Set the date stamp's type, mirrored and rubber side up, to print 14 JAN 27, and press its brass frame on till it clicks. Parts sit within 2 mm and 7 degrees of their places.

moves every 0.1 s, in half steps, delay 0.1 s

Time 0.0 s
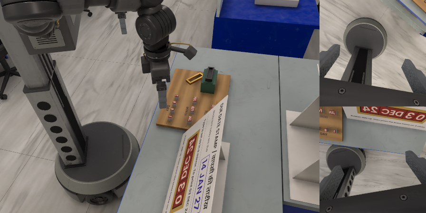C547 R493638400500600500511500401110e437551377 L454649513500600500511500401110e464549567

hold
B501500496
B503500487
R500500500 L500500500 B507500473
R500500497 B511500459
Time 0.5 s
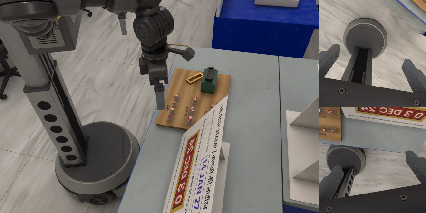C547 R491637397500600500508500400110e436551376 L455649512500600500508500400110e465549566

R500502494 L502500496 B514499447
B516499438
R497502497 B518499431
B519499427
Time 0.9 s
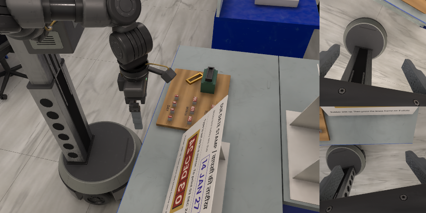C547 R477638380500600500492500400110e421551368 L461649498500600500492500400110e478549552

B519499425
B519499425
B519499428
B518499432
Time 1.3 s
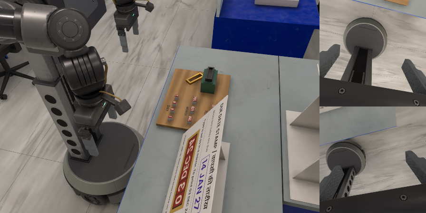C547 R453638360500600500470500405110e396551362 L464649480500600500470500405110e493549528

B515499441
B512499451
B510499463
R501496504 B506499477
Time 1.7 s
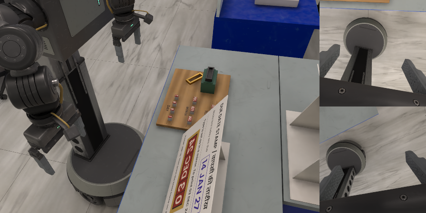C547 R433638349500600500454500411110e376551361 L464649465500600500454500411110e501549507

B503500490
R506498503
L501500504
hold
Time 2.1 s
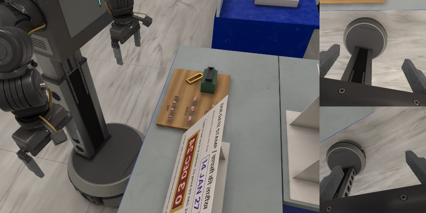C547 R430638348500600500452500412110e371551361 L464649463500600500452500412110e502549501

hold
hold
L507480499500482500460
L519458496500460500460
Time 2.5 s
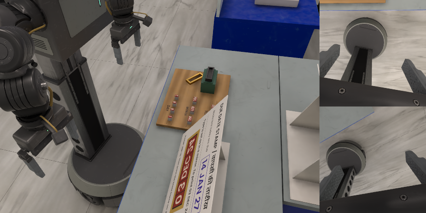C547 R430638348500600500452500412110e372551361 L464649463500600500453500412110e502549502

L541442491500430500460
L561440486500410500460
L578448481500400500460
L588460477500396500460
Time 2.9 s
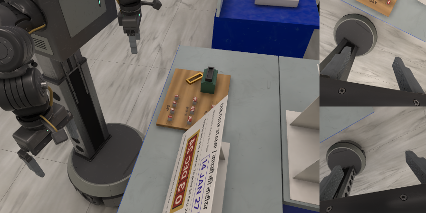C547 R430638348500600500452500412110e372551361 L473637461500600500502500400067e504544509

L596476476500396500472
L598488476500396500500e519512515
L598500476500396500500
L598508476500396497500
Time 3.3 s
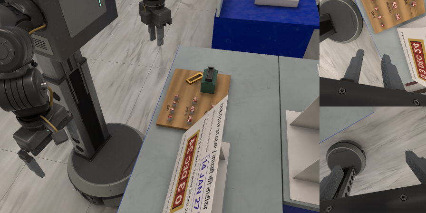C547 R430638348500600500452500412110e372551361 L492633456499600500569501427032e509546514

L594522478500396497500
L591534478500396497500e516532485
L588548477499396499500e515538481
L584554479499396499500
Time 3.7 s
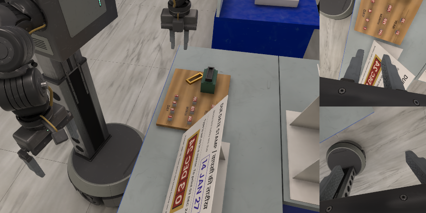C547 R430638348500600500452500412110e372551361 L511638451500600500600500492032e513552513

L574566483499398499500
L568574482500396497500
L560582485501398499500e515564472
L553586486500396500500e514566474
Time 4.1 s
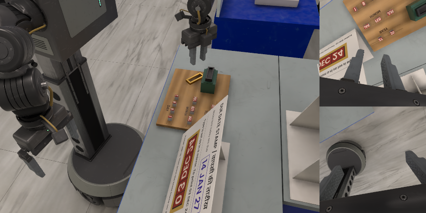C547 R430638348500600500452500412110e372551361 L526651448500600500579500561032e518564508

L544588486499398499500
L539594489500396497500
L533596491500398497500
L527600494499396499500
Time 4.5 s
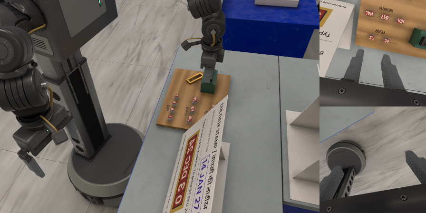C547 R430638348500600500452500412110e372551361 L535669445500600501518500598032e521579503

L521600494499396499500
L517602495499396499500
L513602496500396500500
L510600496500398500500
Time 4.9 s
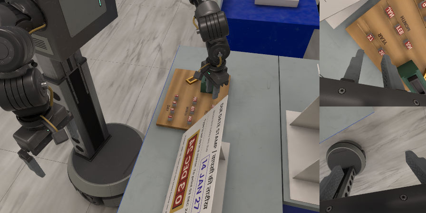C547 R430638348500600500452500412110e372551361 L540689444500600500448500585032e521599500

L506596497501406499500
L503590497500420497500
L501574499499440499500
L501554501499460499500
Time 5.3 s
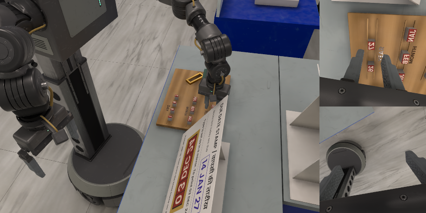C547 R430638348500600500452500412110e372551361 L541709444500600501408500539032e516616495

L500528500499480499500
hold
hold
L500498500500500500500
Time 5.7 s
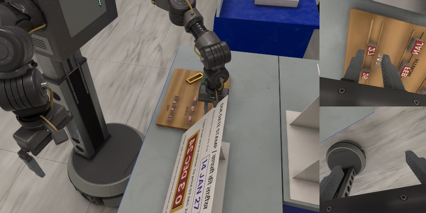C547 R430638348500600500452500412110e372551361 L541714444500600500404500526032e513622493

hold
hold
L503524500500500500494
L506544500e459536465
L501546499e454538466
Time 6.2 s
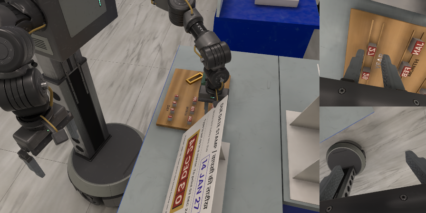C547 R430638348500600500452500412110e372551361 L542715444500600500403500526032e512623492

L502530496e467524476
L501516499e485512490
L501506501e494506497
hold
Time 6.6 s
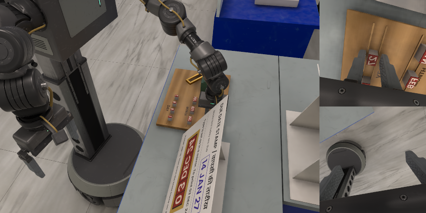C547 R430638348500600500452500412110e372551361 L542722444500600500403500526026e505629487

L500500500500500500474
hold
hold
hold
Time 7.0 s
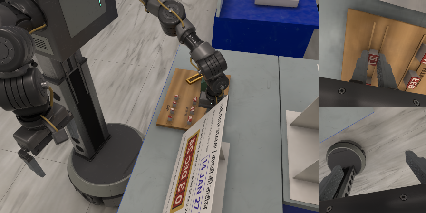C547 R430638348500600500452500412110e372551361 L542722444500600500403500526015e505629487

hold
hold
L500482503
L500460503
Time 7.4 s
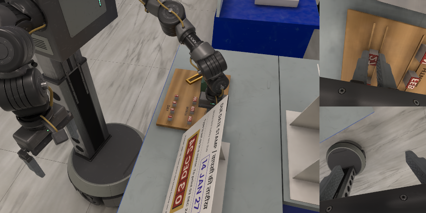C547 R430638348500600500452500412110e372551361 L542722444500600500403500526015e505629487

L502436511501500501500
L502426528501500504500
L507420554e586432589
L507428578500500506500e586420600
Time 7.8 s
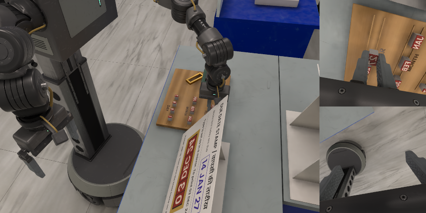C547 R430638348500600500452500412110e372551361 L542709447500600500403499526015e516621496

L507444598e574420609
L506458609503500506500e559444609
L509470612503500506500e546464610
L511476611503500506500e538478607
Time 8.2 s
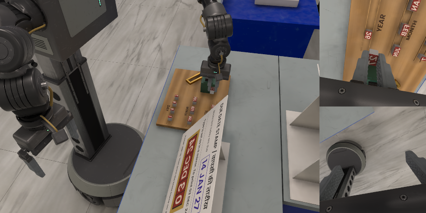C547 R430638348500600500452500412110e372551361 L544698466497600501404497526015e531606517

L512484615503500506500e532480607
Re497502500 L510490614503500506500e522470600
L511496611503500506500e515472592
L508500602e511482588
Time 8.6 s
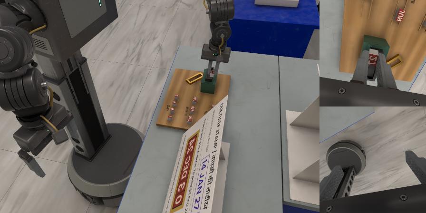C547 R431637348500600500452500412110e372551361 L546695489494600502404494526015e537601539

L506510579501500504500
L503514550
L501514524
L501504507501500501500
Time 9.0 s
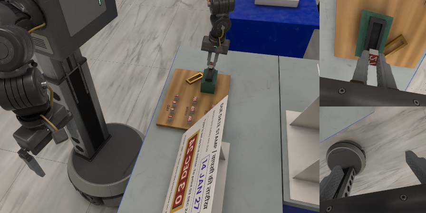C547 R430638348500600500452500412110e372551360 L547697503492600502404492526015e539600553

hold
hold
hold
L500502503
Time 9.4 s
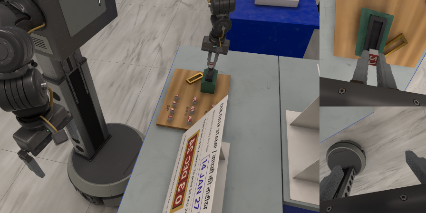C547 R430638348500600500452500412110e372551360 L547697503491600503404491526015e539600553

L501506504
L501510504
L501512504
L501512504
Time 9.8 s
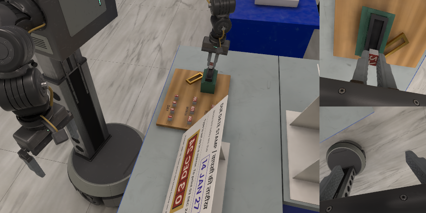C547 R430638348500600500452500412110e372551360 L548699504491600503404491526015e539601553

L500512503
L500510503
L500508500499500499500
L501506499
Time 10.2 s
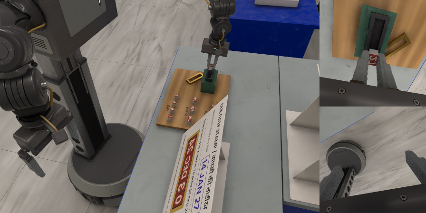C547 R430638348500600500452500412110e372551360 L548701504491600503404491526015e539602554

L501504499
L503502500
L501502501499500499500
L500504503499500496500
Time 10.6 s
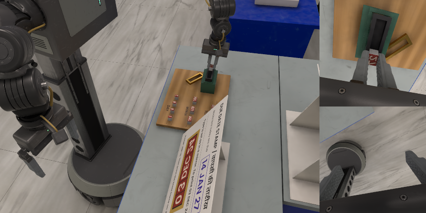C547 R430638348500600500452500412110e372551360 L548702504492600502404492526015e539603554

L500508503497500491500
L498510504498500489500
L498510504498500489500
L499506501
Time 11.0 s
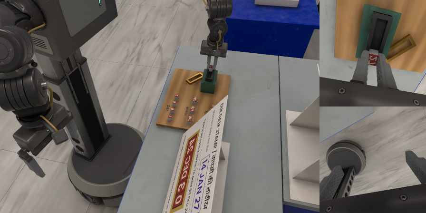C547 R430638348500600500452500412110e372551360 L548704505498600501404498526015e539604556

hold
hold
hold
L500500500500500500510
hold
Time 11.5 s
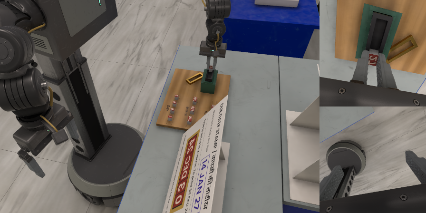C547 R430638348500600500452500412110e372551360 L548704505500600500404500526015e539604556

hold
hold
L499492501500500500507
L499472501
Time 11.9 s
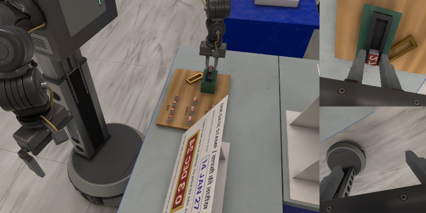C547 R430638348500600500452500412110e372551360 L548704505500600500404500526031e539604556

L493462484
L479470454
L463484422e499490429
L454494401e496498408
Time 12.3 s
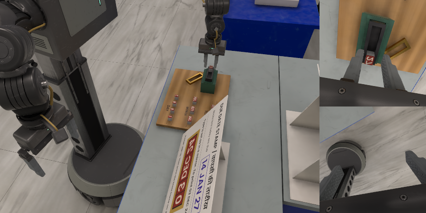C547 R430637349500600500452500412110e372551360 L545698499500600500404500526032e539601554

L451500392e489506398
L448504392e484508395
L450508394
L450512394
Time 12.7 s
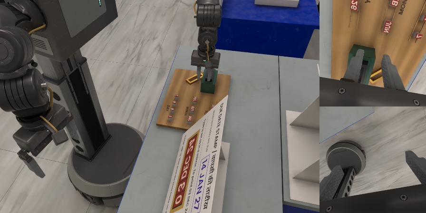C547 R430638348500600500452500412110e372551361 L535698478500600500404500526032e537602534

L450516394
L448524392
L452532399
L458544408
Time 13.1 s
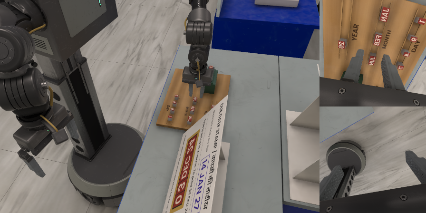C547 R430638348500600500452500412110e372551361 L525702456499600500404499526032e529606513

L467552430499500499500
L480554461
L493542484
L500522497
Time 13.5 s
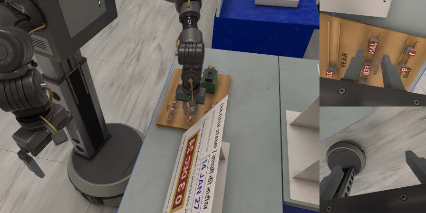C547 R430638348500600500452500412110e372551361 L519713444500600501403500526032e519615498

hold
L501500501
hold
L501502501500500500494
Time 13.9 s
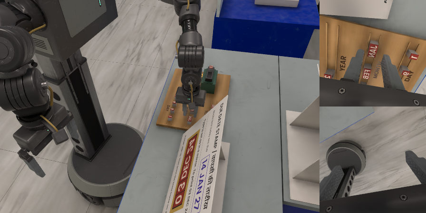C547 R430638348500600500452500412110e372551361 L519714443500600500404500526032e518617497

L501518501
L501536501
L499542501e488522490
L499532499
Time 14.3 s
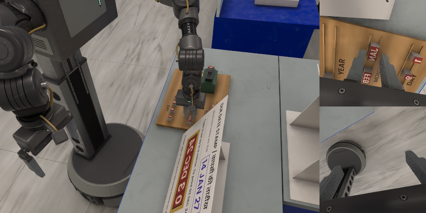C547 R430638348500600500452500412110e372551361 L520719444500600500403500526026e517619497

L499518499
hold
hold
L501500501500500500474
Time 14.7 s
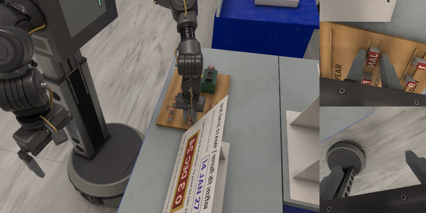C547 R430638348500600500452500412110e372551361 L519722443500600500404500526026e516622496

hold
hold
hold
hold
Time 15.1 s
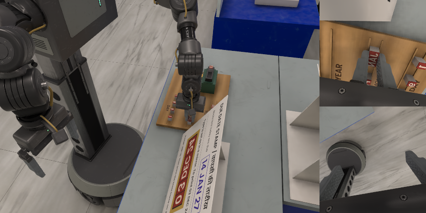C547 R430638348500600500452500412110e372551361 L519722443500600500404500526015e516622496

hold
L500480500
L500458503
L505434511
L512424527500500503500
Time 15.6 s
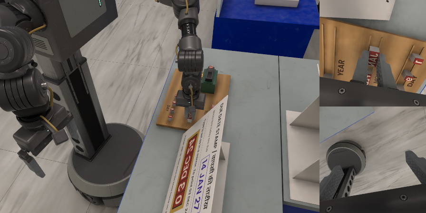C547 R430638348500600500452500412110e372551361 L520717444500600500404500526015e517619497

L525424550501500504500
L534432572503500506500
L542446589
L546458596501500504500e548460592
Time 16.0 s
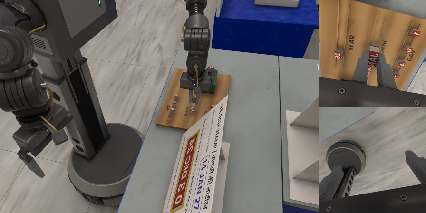C547 R430638348500600500452500412110e372551361 L525702455498600501404498526015e526609507

L549468602501500504500e544466596
L548476601501500504500e537474595
L550484604501500504500e531480597
L549488602501500504500
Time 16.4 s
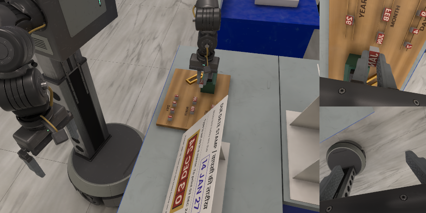C547 R430638348500600500452500412110e372551361 L535696475496600501404496526015e535602527

L548496598501500504500
L544502591501500504500
L534510572
L523514547503500503500
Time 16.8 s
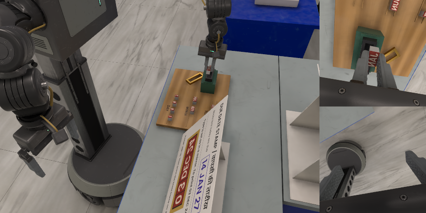C547 R430638348500600500452500412110e372551360 L544696494493600501404492526015e538600545

L511512523
hold
hold
hold
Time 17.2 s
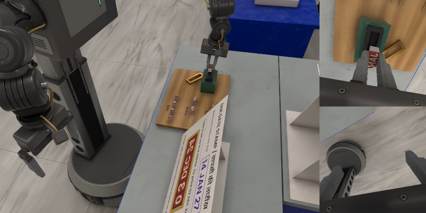C547 R430638348500600500452500412110e372551360 L546698498492600503404491526015e539601549

hold
L500502500
L501506501
L501510501
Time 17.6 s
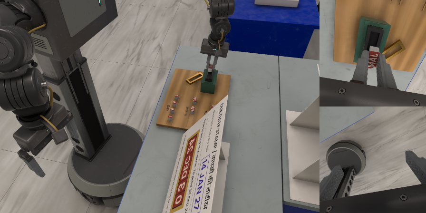C547 R430638348500600500452500412110e372551360 L546698498492600502404491526015e539601549

L500512503
L500512503
L501512501
L501510501
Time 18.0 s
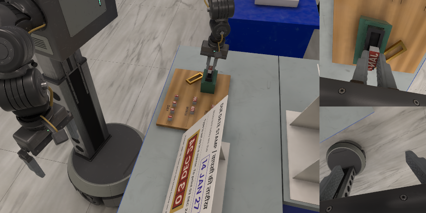C547 R430638348500600500452500412110e372551360 L546700499492600502404491526015e539603549

L500508500
L500506500
L503504500
L503502500499500499500
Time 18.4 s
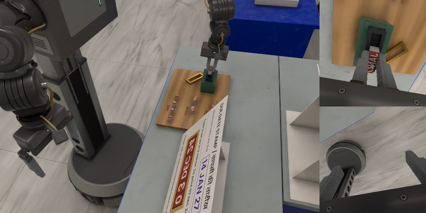C547 R430638348500600500452500412110e372551360 L546702499492600503404491526015e539604549

L501502501497500497500
L500504503497500494500
L498508504497500491500
L500510503498500489500
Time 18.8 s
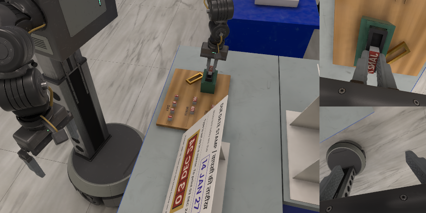C547 R430638348500600500452500412110e372551360 L547703499494600501404494526015e539604550

L499510501498500489500
hold
hold
hold
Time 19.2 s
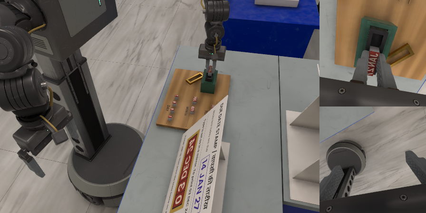C547 R430638348500600500452500412110e372551360 L546704499500600500404500526015e539605552

L500500503500498500510
hold
L500500500500500500500
hold
L500494500500500500507
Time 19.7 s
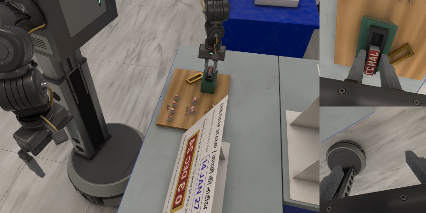C547 R430638348500600500452500412110e372551360 L547704500500600500403500526025e539605552

L500476500
L492464494e501470499
L465468475
L438480454
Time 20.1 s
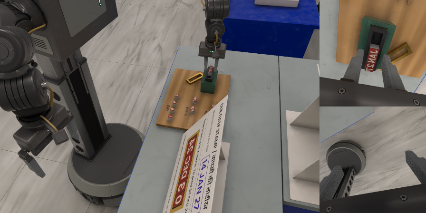C547 R430638348500600500452500412110e372551361 L546701499500600500403501526032e539602552

L419492436
L409502429
L406510429
L409514429e483516417
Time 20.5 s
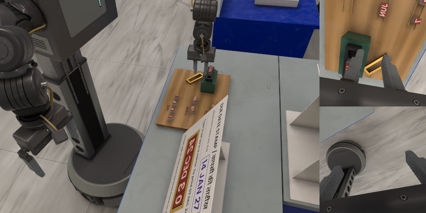C547 R430638348500600500452500412110e372551361 L531698488501600500403501526032e538602542

L410522431e477520412
L412530432e472530411
L420544441e469544420
L437554450e470546435
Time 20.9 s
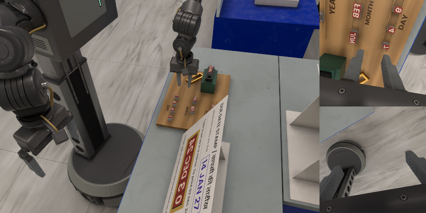C547 R430638348500600500452500412110e372551361 L513703474500600500403500526032e534607524

L463558472e476546457
L486546488
L497528500
hold
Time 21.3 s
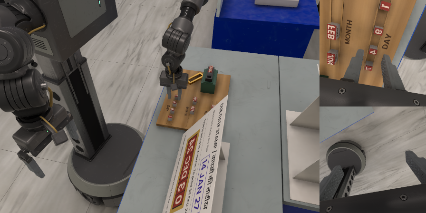C547 R430638348500600500452500412110e372551361 L504713467500600500403500526032e529616514

hold
hold
hold
hold
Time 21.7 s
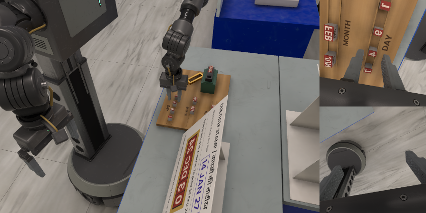C547 R430638348500600500452500412110e372551361 L504714467500600500403500526032e528617514

L500520500500500500494
L499538501
L497542500
L499532499
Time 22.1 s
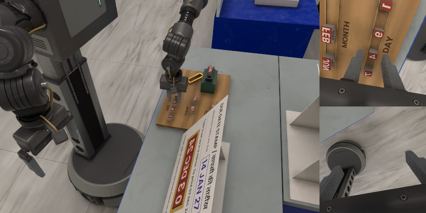C547 R430638348500600500452500412110e372551361 L504718467500600500403500526027e528620514

L500516500
hold
hold
L500500500500502500474
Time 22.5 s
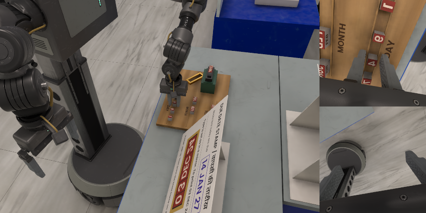C547 R430638348500600500452500412110e372551361 L504722467500600500403500526026e527623514

hold
L500500500
hold
hold
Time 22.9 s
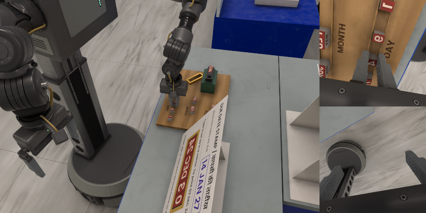C547 R430638348500600500452500412110e372551361 L504722467500600500404500527015e527623514

hold
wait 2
L500480500
L501458501
L508436506500500503500
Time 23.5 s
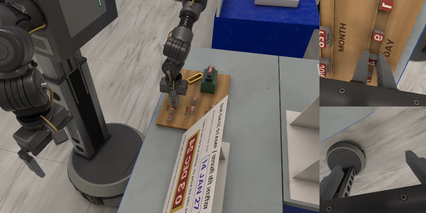C547 R430638348500600500452500412110e372551361 L504720467500600500404500526015e527622514

L519424515e521442522
L542420527501500504500e527432541
L562428540503500506500
L579442549503498506500
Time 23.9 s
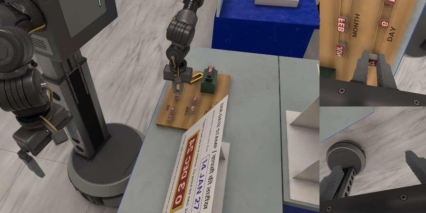C547 R430638348500600500452500412110e372551361 L510705470498600500404499527015e531611519

L587456555501498504500
L593470558501500504500
L594478560501500504500
L593488558501500504500
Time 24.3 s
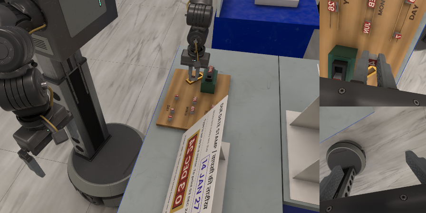C547 R430638348500600500452500412110e372551361 L527697482495600501404495526015e536603534

L585496552501500504500e508486544
L565508540e505492526
L542516527501500501500
L521512513
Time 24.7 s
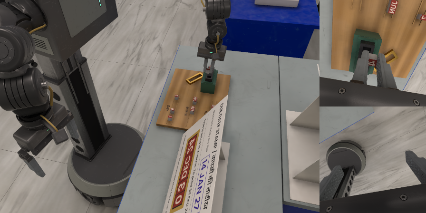C547 R430638348500600500452500412110e372551361 L543697491492600502404492526015e538600543

hold
L500500500
hold
hold
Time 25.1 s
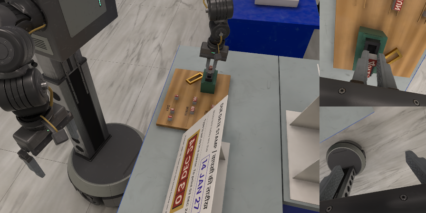C547 R430638348500600500452500412110e372551361 L545698492492600502404492526015e538601544

L500502500
L500508500
L500512503
L500512503
L500512503
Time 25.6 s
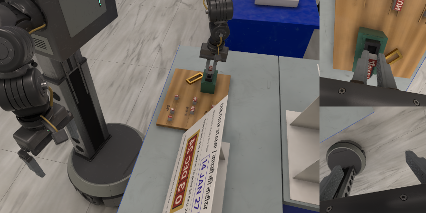C547 R430638348500600500452500412110e372551361 L544699492492600502404491526015e538602544

L501512501
L500510500
L500506500
L500504500
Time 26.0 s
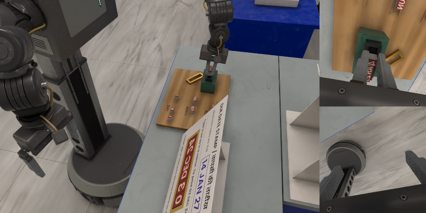C547 R430638348500600500452500412110e372551361 L545701493492600502404491526015e538603543

L503504500
hold
L501504501499500499500
L500506503497500494500
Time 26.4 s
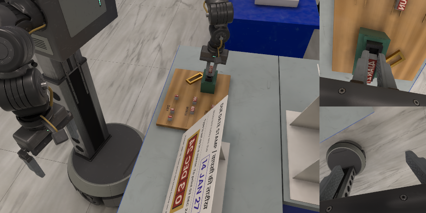C547 R430638348500600500452500412110e372551361 L545702492492600502404491526015e538604543

L498508504497500491500
L498510504498500489500
L500510503498502489500
L500506503
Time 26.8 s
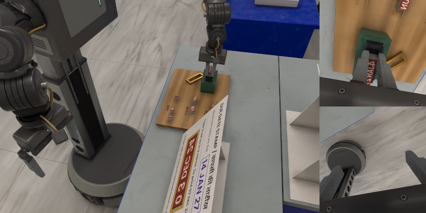C547 R430638348500600500452500412110e372551361 L545704493497600500403497526015e538605545

hold
hold
L501500501500498500510
hold
L500502503500500500500
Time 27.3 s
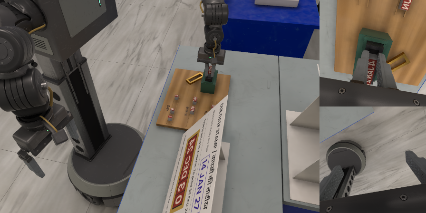C547 R430638348500600500452500412110e372551361 L545704493500600500404500526015e538605546

hold
L499498499500500500507
L499482499
L497466497
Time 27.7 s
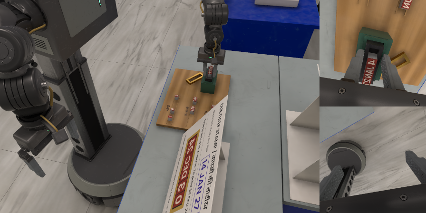C547 R430638348500600500452500412110e372551361 L545705493500600500403500526032e538605546

L481464480
L455476455
L433486431
L422496420e487502419
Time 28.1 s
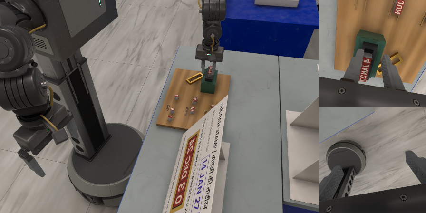C547 R430637348500600500452500412110e372551361 L541699489500600499403500526032e538602544

L417502414e480506412
L416506417e476510407
L418510418e470516410
L418514421e465518410
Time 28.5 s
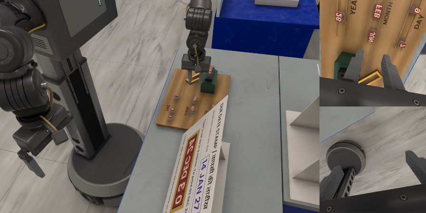C547 R430638348500600500452500412110e372551361 L525698472500600500403500526032e535603526

L419516420
L419524420
L426538424
L436548434
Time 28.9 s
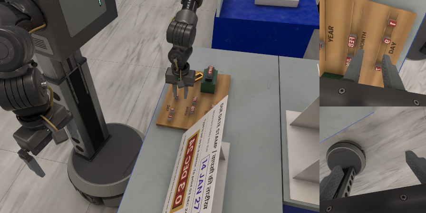C547 R430638348500600500452500412110e372551361 L508702456500600500403500526032e526608508

L455554455
L477552478
L495534494
L500514500
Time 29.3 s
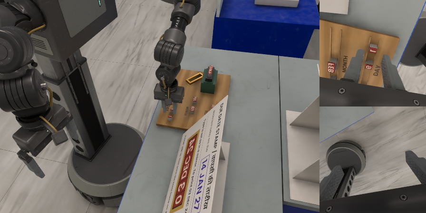C547 R430638348500600500452500412110e372551361 L498712446500600500403500526032e518617497

hold
hold
L499520501500500500494
L499538501
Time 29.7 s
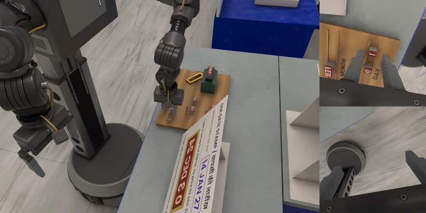C547 R430638348500600500452500412110e372551361 L498714446500600500403500526032e517618497

L499542501
L500530500e493514496
L500518500
hold
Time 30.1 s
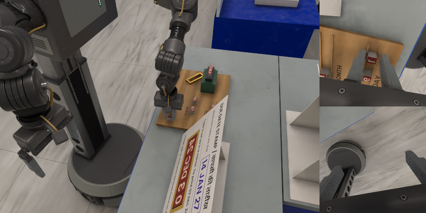C547 R430638348500600500452500412110e372551361 L498722446500600500403500526026e516623496

hold
L501500501500500500474
L501500501
hold
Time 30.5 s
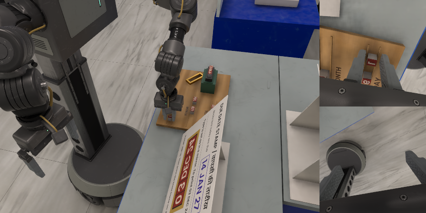C547 R430638348500600500452500412110e372551361 L498722446500600500403500526026e515623496

hold
hold
hold
L500480500
L501458501
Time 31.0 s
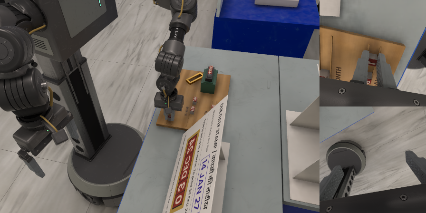C547 R430638348500600500452500412110e372551361 L498722446500600500403500526015e515623496

L510436510500500503500
L521424522
L541424541501500504500
L559432557
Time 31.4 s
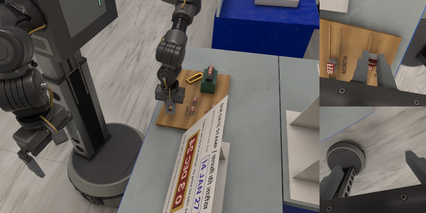C547 R430638348500600500452500412110e372551361 L500711448499600500403499526015e520615499

L574446570501500504500e551452578
L581458575501500504500e547458579
L582470579503500506500e541466582
L582478579
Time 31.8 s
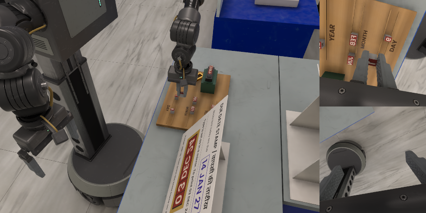C547 R430638348500600500452500412110e372551361 L514699461497600500404497526015e530606514

L584484581501500504500
L584490581
L581494578503500503500
L575500572503500503500
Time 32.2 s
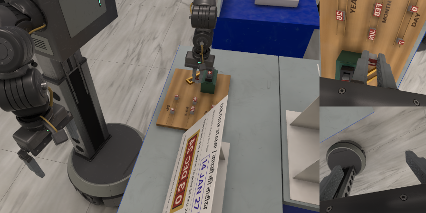C547 R430638348500600500452500412110e372551361 L531696477494600501404494526015e536602532

L559510554
L540516537500500503500
L519512518
L507504507
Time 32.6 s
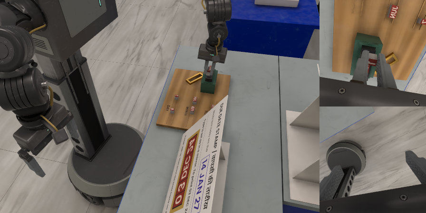C547 R430638348500600500452500412110e372551361 L543697488491600502404491526015e538602541

hold
hold
hold
L500502500
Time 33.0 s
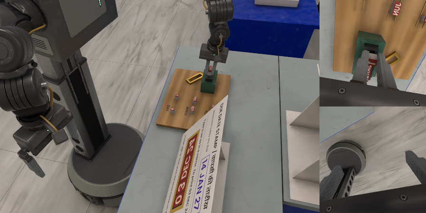C547 R430638348500600500452500412110e372551361 L544698489491600502404491526015e538602542

L501506501e502496496
L500510503
L500512503
L500512503
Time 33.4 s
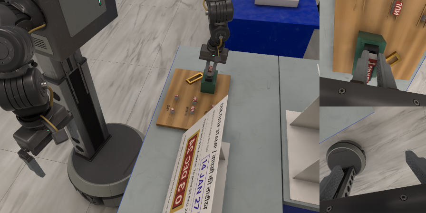C547 R430638348500600500452500412110e372551361 L544699490491600502404491526015e538602541

L503512503
L500510503
L500508503
L500504500
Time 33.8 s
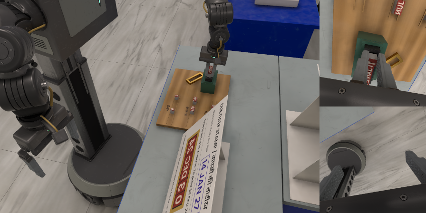C547 R430638348500600500452500412110e372551360 L544702490491600502404491526015e538604541

L503504500
L501504499500500497500
L501504499
L500506500500500494500
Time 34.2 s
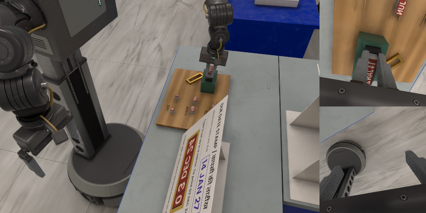C547 R430638348500600500452500412110e372551361 L544702490492600502404492526015e538604541

L499508501497500491500
L499510501496500487500
L499508501496500490500
hold
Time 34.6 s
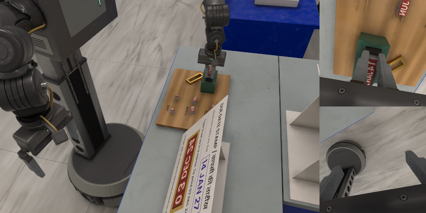C547 R430638348500600500452500412110e372551360 L544704490499600500404498526015e538605542

L500502500
hold
hold
L500500500500500500510
hold
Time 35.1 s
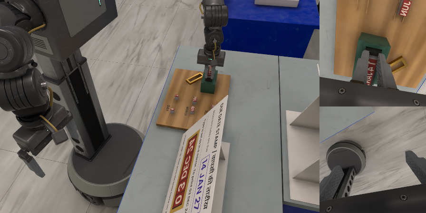C547 R430638348500600500452500412110e372551360 L544704490500600500403500526015e538605543

hold
hold
hold
hold
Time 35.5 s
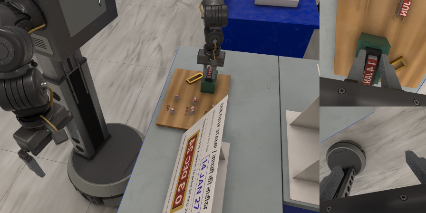C547 R430638348500600500452500412110e372551360 L544704490500600500403500526025e538605543

L500494500500500500540
L500476500500500500540
L496458507500496500540
L486448524500484500540
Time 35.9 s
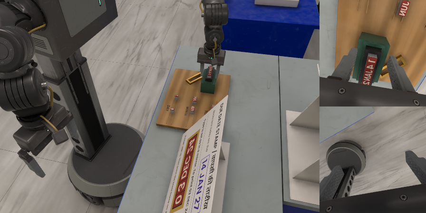C547 R430638348500600500452500412110e372551361 L544701490500600500403500526061e538604543

L472456546500468500536
L460478568500450500500
L454508579500438500500e502508575
L456538576500432500500
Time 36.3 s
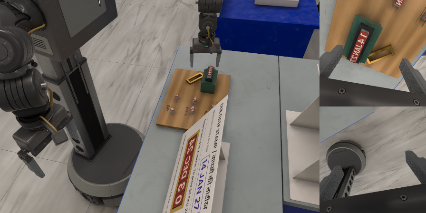C547 R430638348500600500452500412110e372551360 L538695500500600500400500500101e539600553

L461560564501434501500
L472576546501440501500
L484576526500450500500
L493564512500464500500
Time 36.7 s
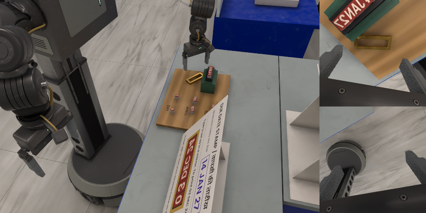C547 R430638348500600500452500412110e372551361 L531707512500600500410500457101e538608564

L497546506500478500500
L500522500500490500500
hold
hold
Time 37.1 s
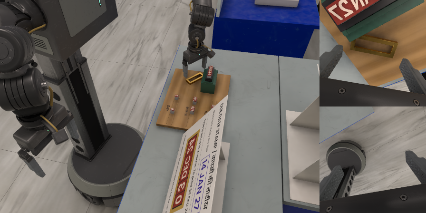C547 R430638348500600500452500412110e372551361 L530715513500600500417500445101e537616565

hold
L500516500
L499532501
L499538501e497522494
L499534499e499514493
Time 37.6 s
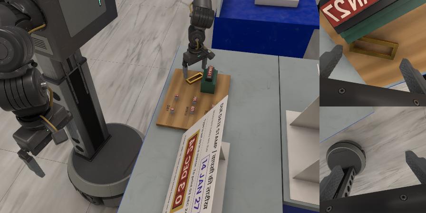C547 R430638348500600500452500412110e372551361 L530718513500600500417500445101e537618564

L500526500
L500520500
L500512500
hold
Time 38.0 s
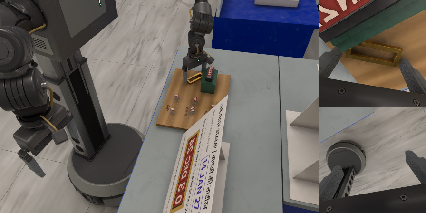C547 R430638348500600500452500412110e372551361 L530724513500600500417500445101e536621563

hold
L500500500500500500460
L500500500500500500460
L500500500500500500460
L500500500500500500460
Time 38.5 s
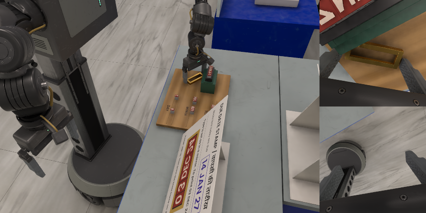C547 R430638348500600500452500412110e372551361 L530725513500600500417500445095e536621563

L500500500500500500490
L500500500500500500490
L500500500500500500490
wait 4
L500480500
L500460500500498500500
L501444499500486500500
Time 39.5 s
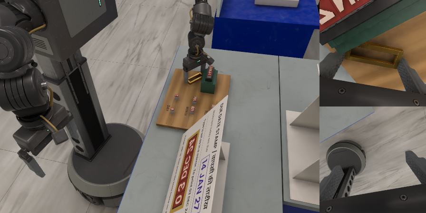C547 R430638348500600500452500412110e372551361 L530724513500600500417500445090e536621563

L501440499500472500500
L507432493500464500500
L515428489500464500500
L523428481500464500500e506452495
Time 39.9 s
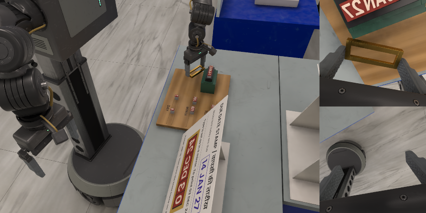C547 R430638348500600500452500412110e372551361 L531711512500600500427500432090e537614565

L529436475500464500500e505458485
L538446464500464500500e505466473
L545458460500464500500e505476465
L551480458500464500500e504490458
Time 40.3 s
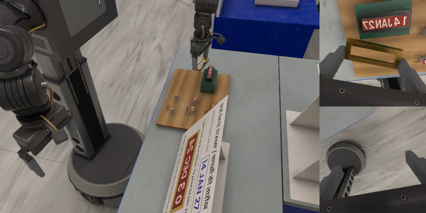C547 R430638348500600500452500412110e372551361 L537698507500600500446500416090e538606563

L551496458500464500500e501502458
L535518470500468500500e500514465
L518524484499476499500
L506518495499486499500
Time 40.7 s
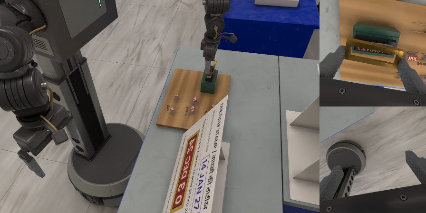C547 R430638348500600500452500412110e372551361 L546697499500600500468500405090e539606555

hold
hold
hold
hold
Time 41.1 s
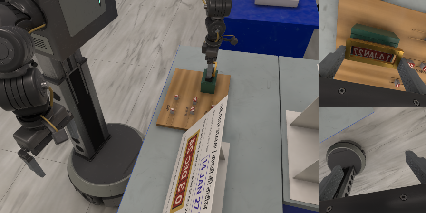C547 R430638348500600500452500412110e372551360 L547699499500600500474500403090e539607554

L497502503
L494504503
L489504502500502500500
L489506502
L493508501
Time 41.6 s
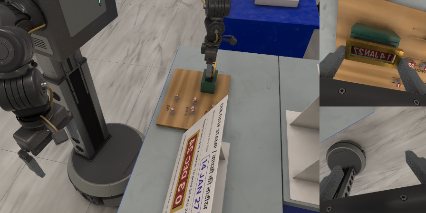C547 R430638348500600500452500412110e372551360 L546700499500600500474500404090e539608554

L499510501
L500512500
L500512500
L500512500
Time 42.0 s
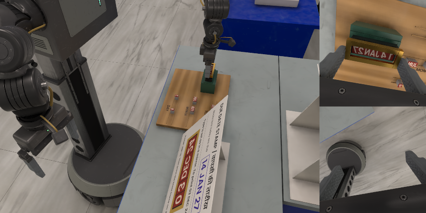C547 R430638348500600500452500412110e372551360 L545702499500600500473500404090e538609554

L500512500
L500512500
L500508500
hold
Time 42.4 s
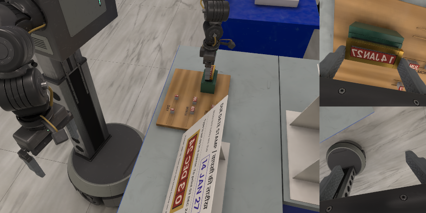C547 R430638348500600500452500412110e372551360 L545705499500600500473500404090e538611554

hold
L500506500
L500512500
L500518500
L500522500
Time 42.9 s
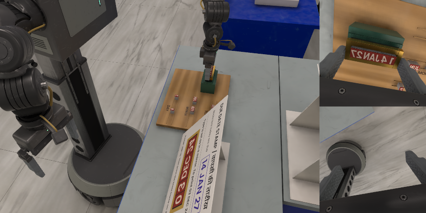C547 R430638348500600500452500412110e372551360 L545705499500600500473500404090e538611554

hold
L500522500
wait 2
L500512500
L500502500
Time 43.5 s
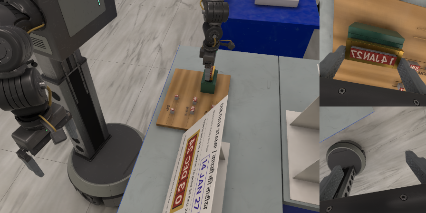C547 R430638348500600500452500412110e372551360 L545705499501600500473500404090e538612554

L500498500
L500494500
hold
L500494500
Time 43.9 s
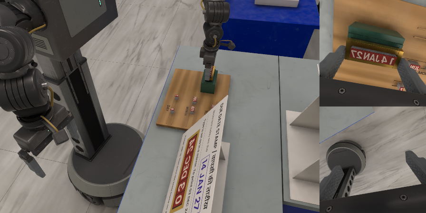C547 R431638348500600500452500412110e372551361 L545705499500600500473500404090e538611554

hold
hold
hold
L500502500
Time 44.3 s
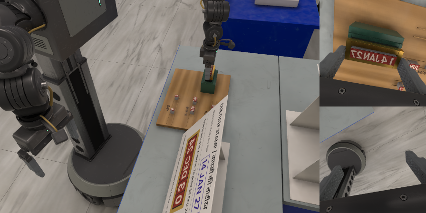C547 R430638348500600500452500412110e372551361 L545705499500600500473500404090e538611554

L500504500500500500512
L500504500
hold
hold
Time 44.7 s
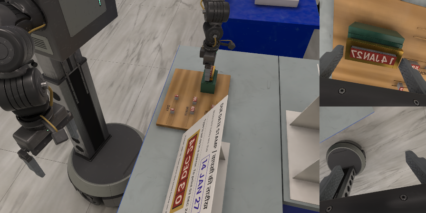C547 R430638348500600500452500412110e372551361 L545705499500600500473500404102e538612554

L500496500500500500506
L499478501
L500456500e503468506
L500432500e503446509
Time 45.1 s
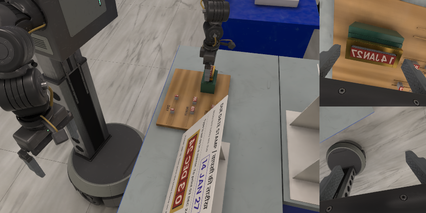C547 R430638348500600500452500412110e372551361 L545704499500600500473500404108e538611554

L500418500e504426504
L499420501e500422503
L499434501e497430500
L500462503e497458500
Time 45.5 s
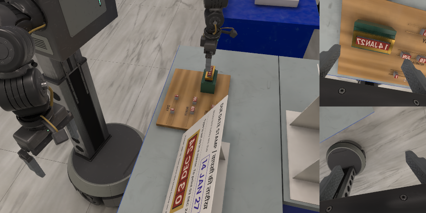C547 R430638348500600500452500412110e372551361 L545689499500600499473500404108e539598555

hold
hold
hold
hold
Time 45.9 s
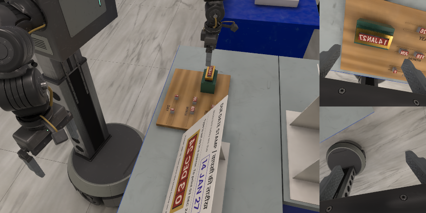C547 R430638348500600500452500412110e372551361 L545684499500600500473500404108e538592555

hold
hold
hold
L500500500
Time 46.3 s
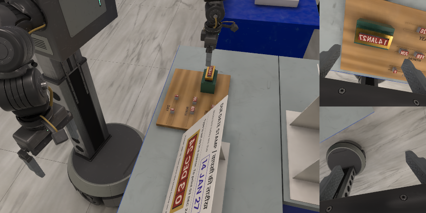C547 R430638348500600500452500412110e372551361 L545684499500600500473500404108e538592555

hold
hold
hold
hold
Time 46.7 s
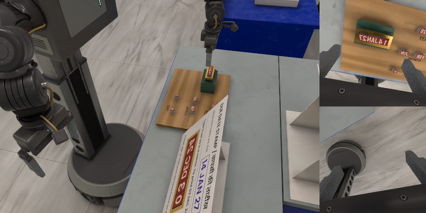C547 R430638348500600500452500412110e372551361 L545684499500600500473500404108e538592555

hold
hold
hold
hold
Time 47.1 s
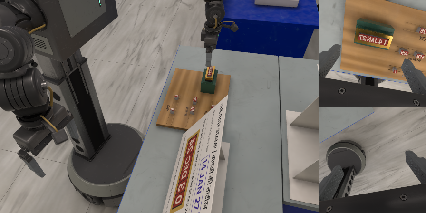C547 R430638348500600500452500412110e372551361 L545684499500600500473500404108e538592555

done
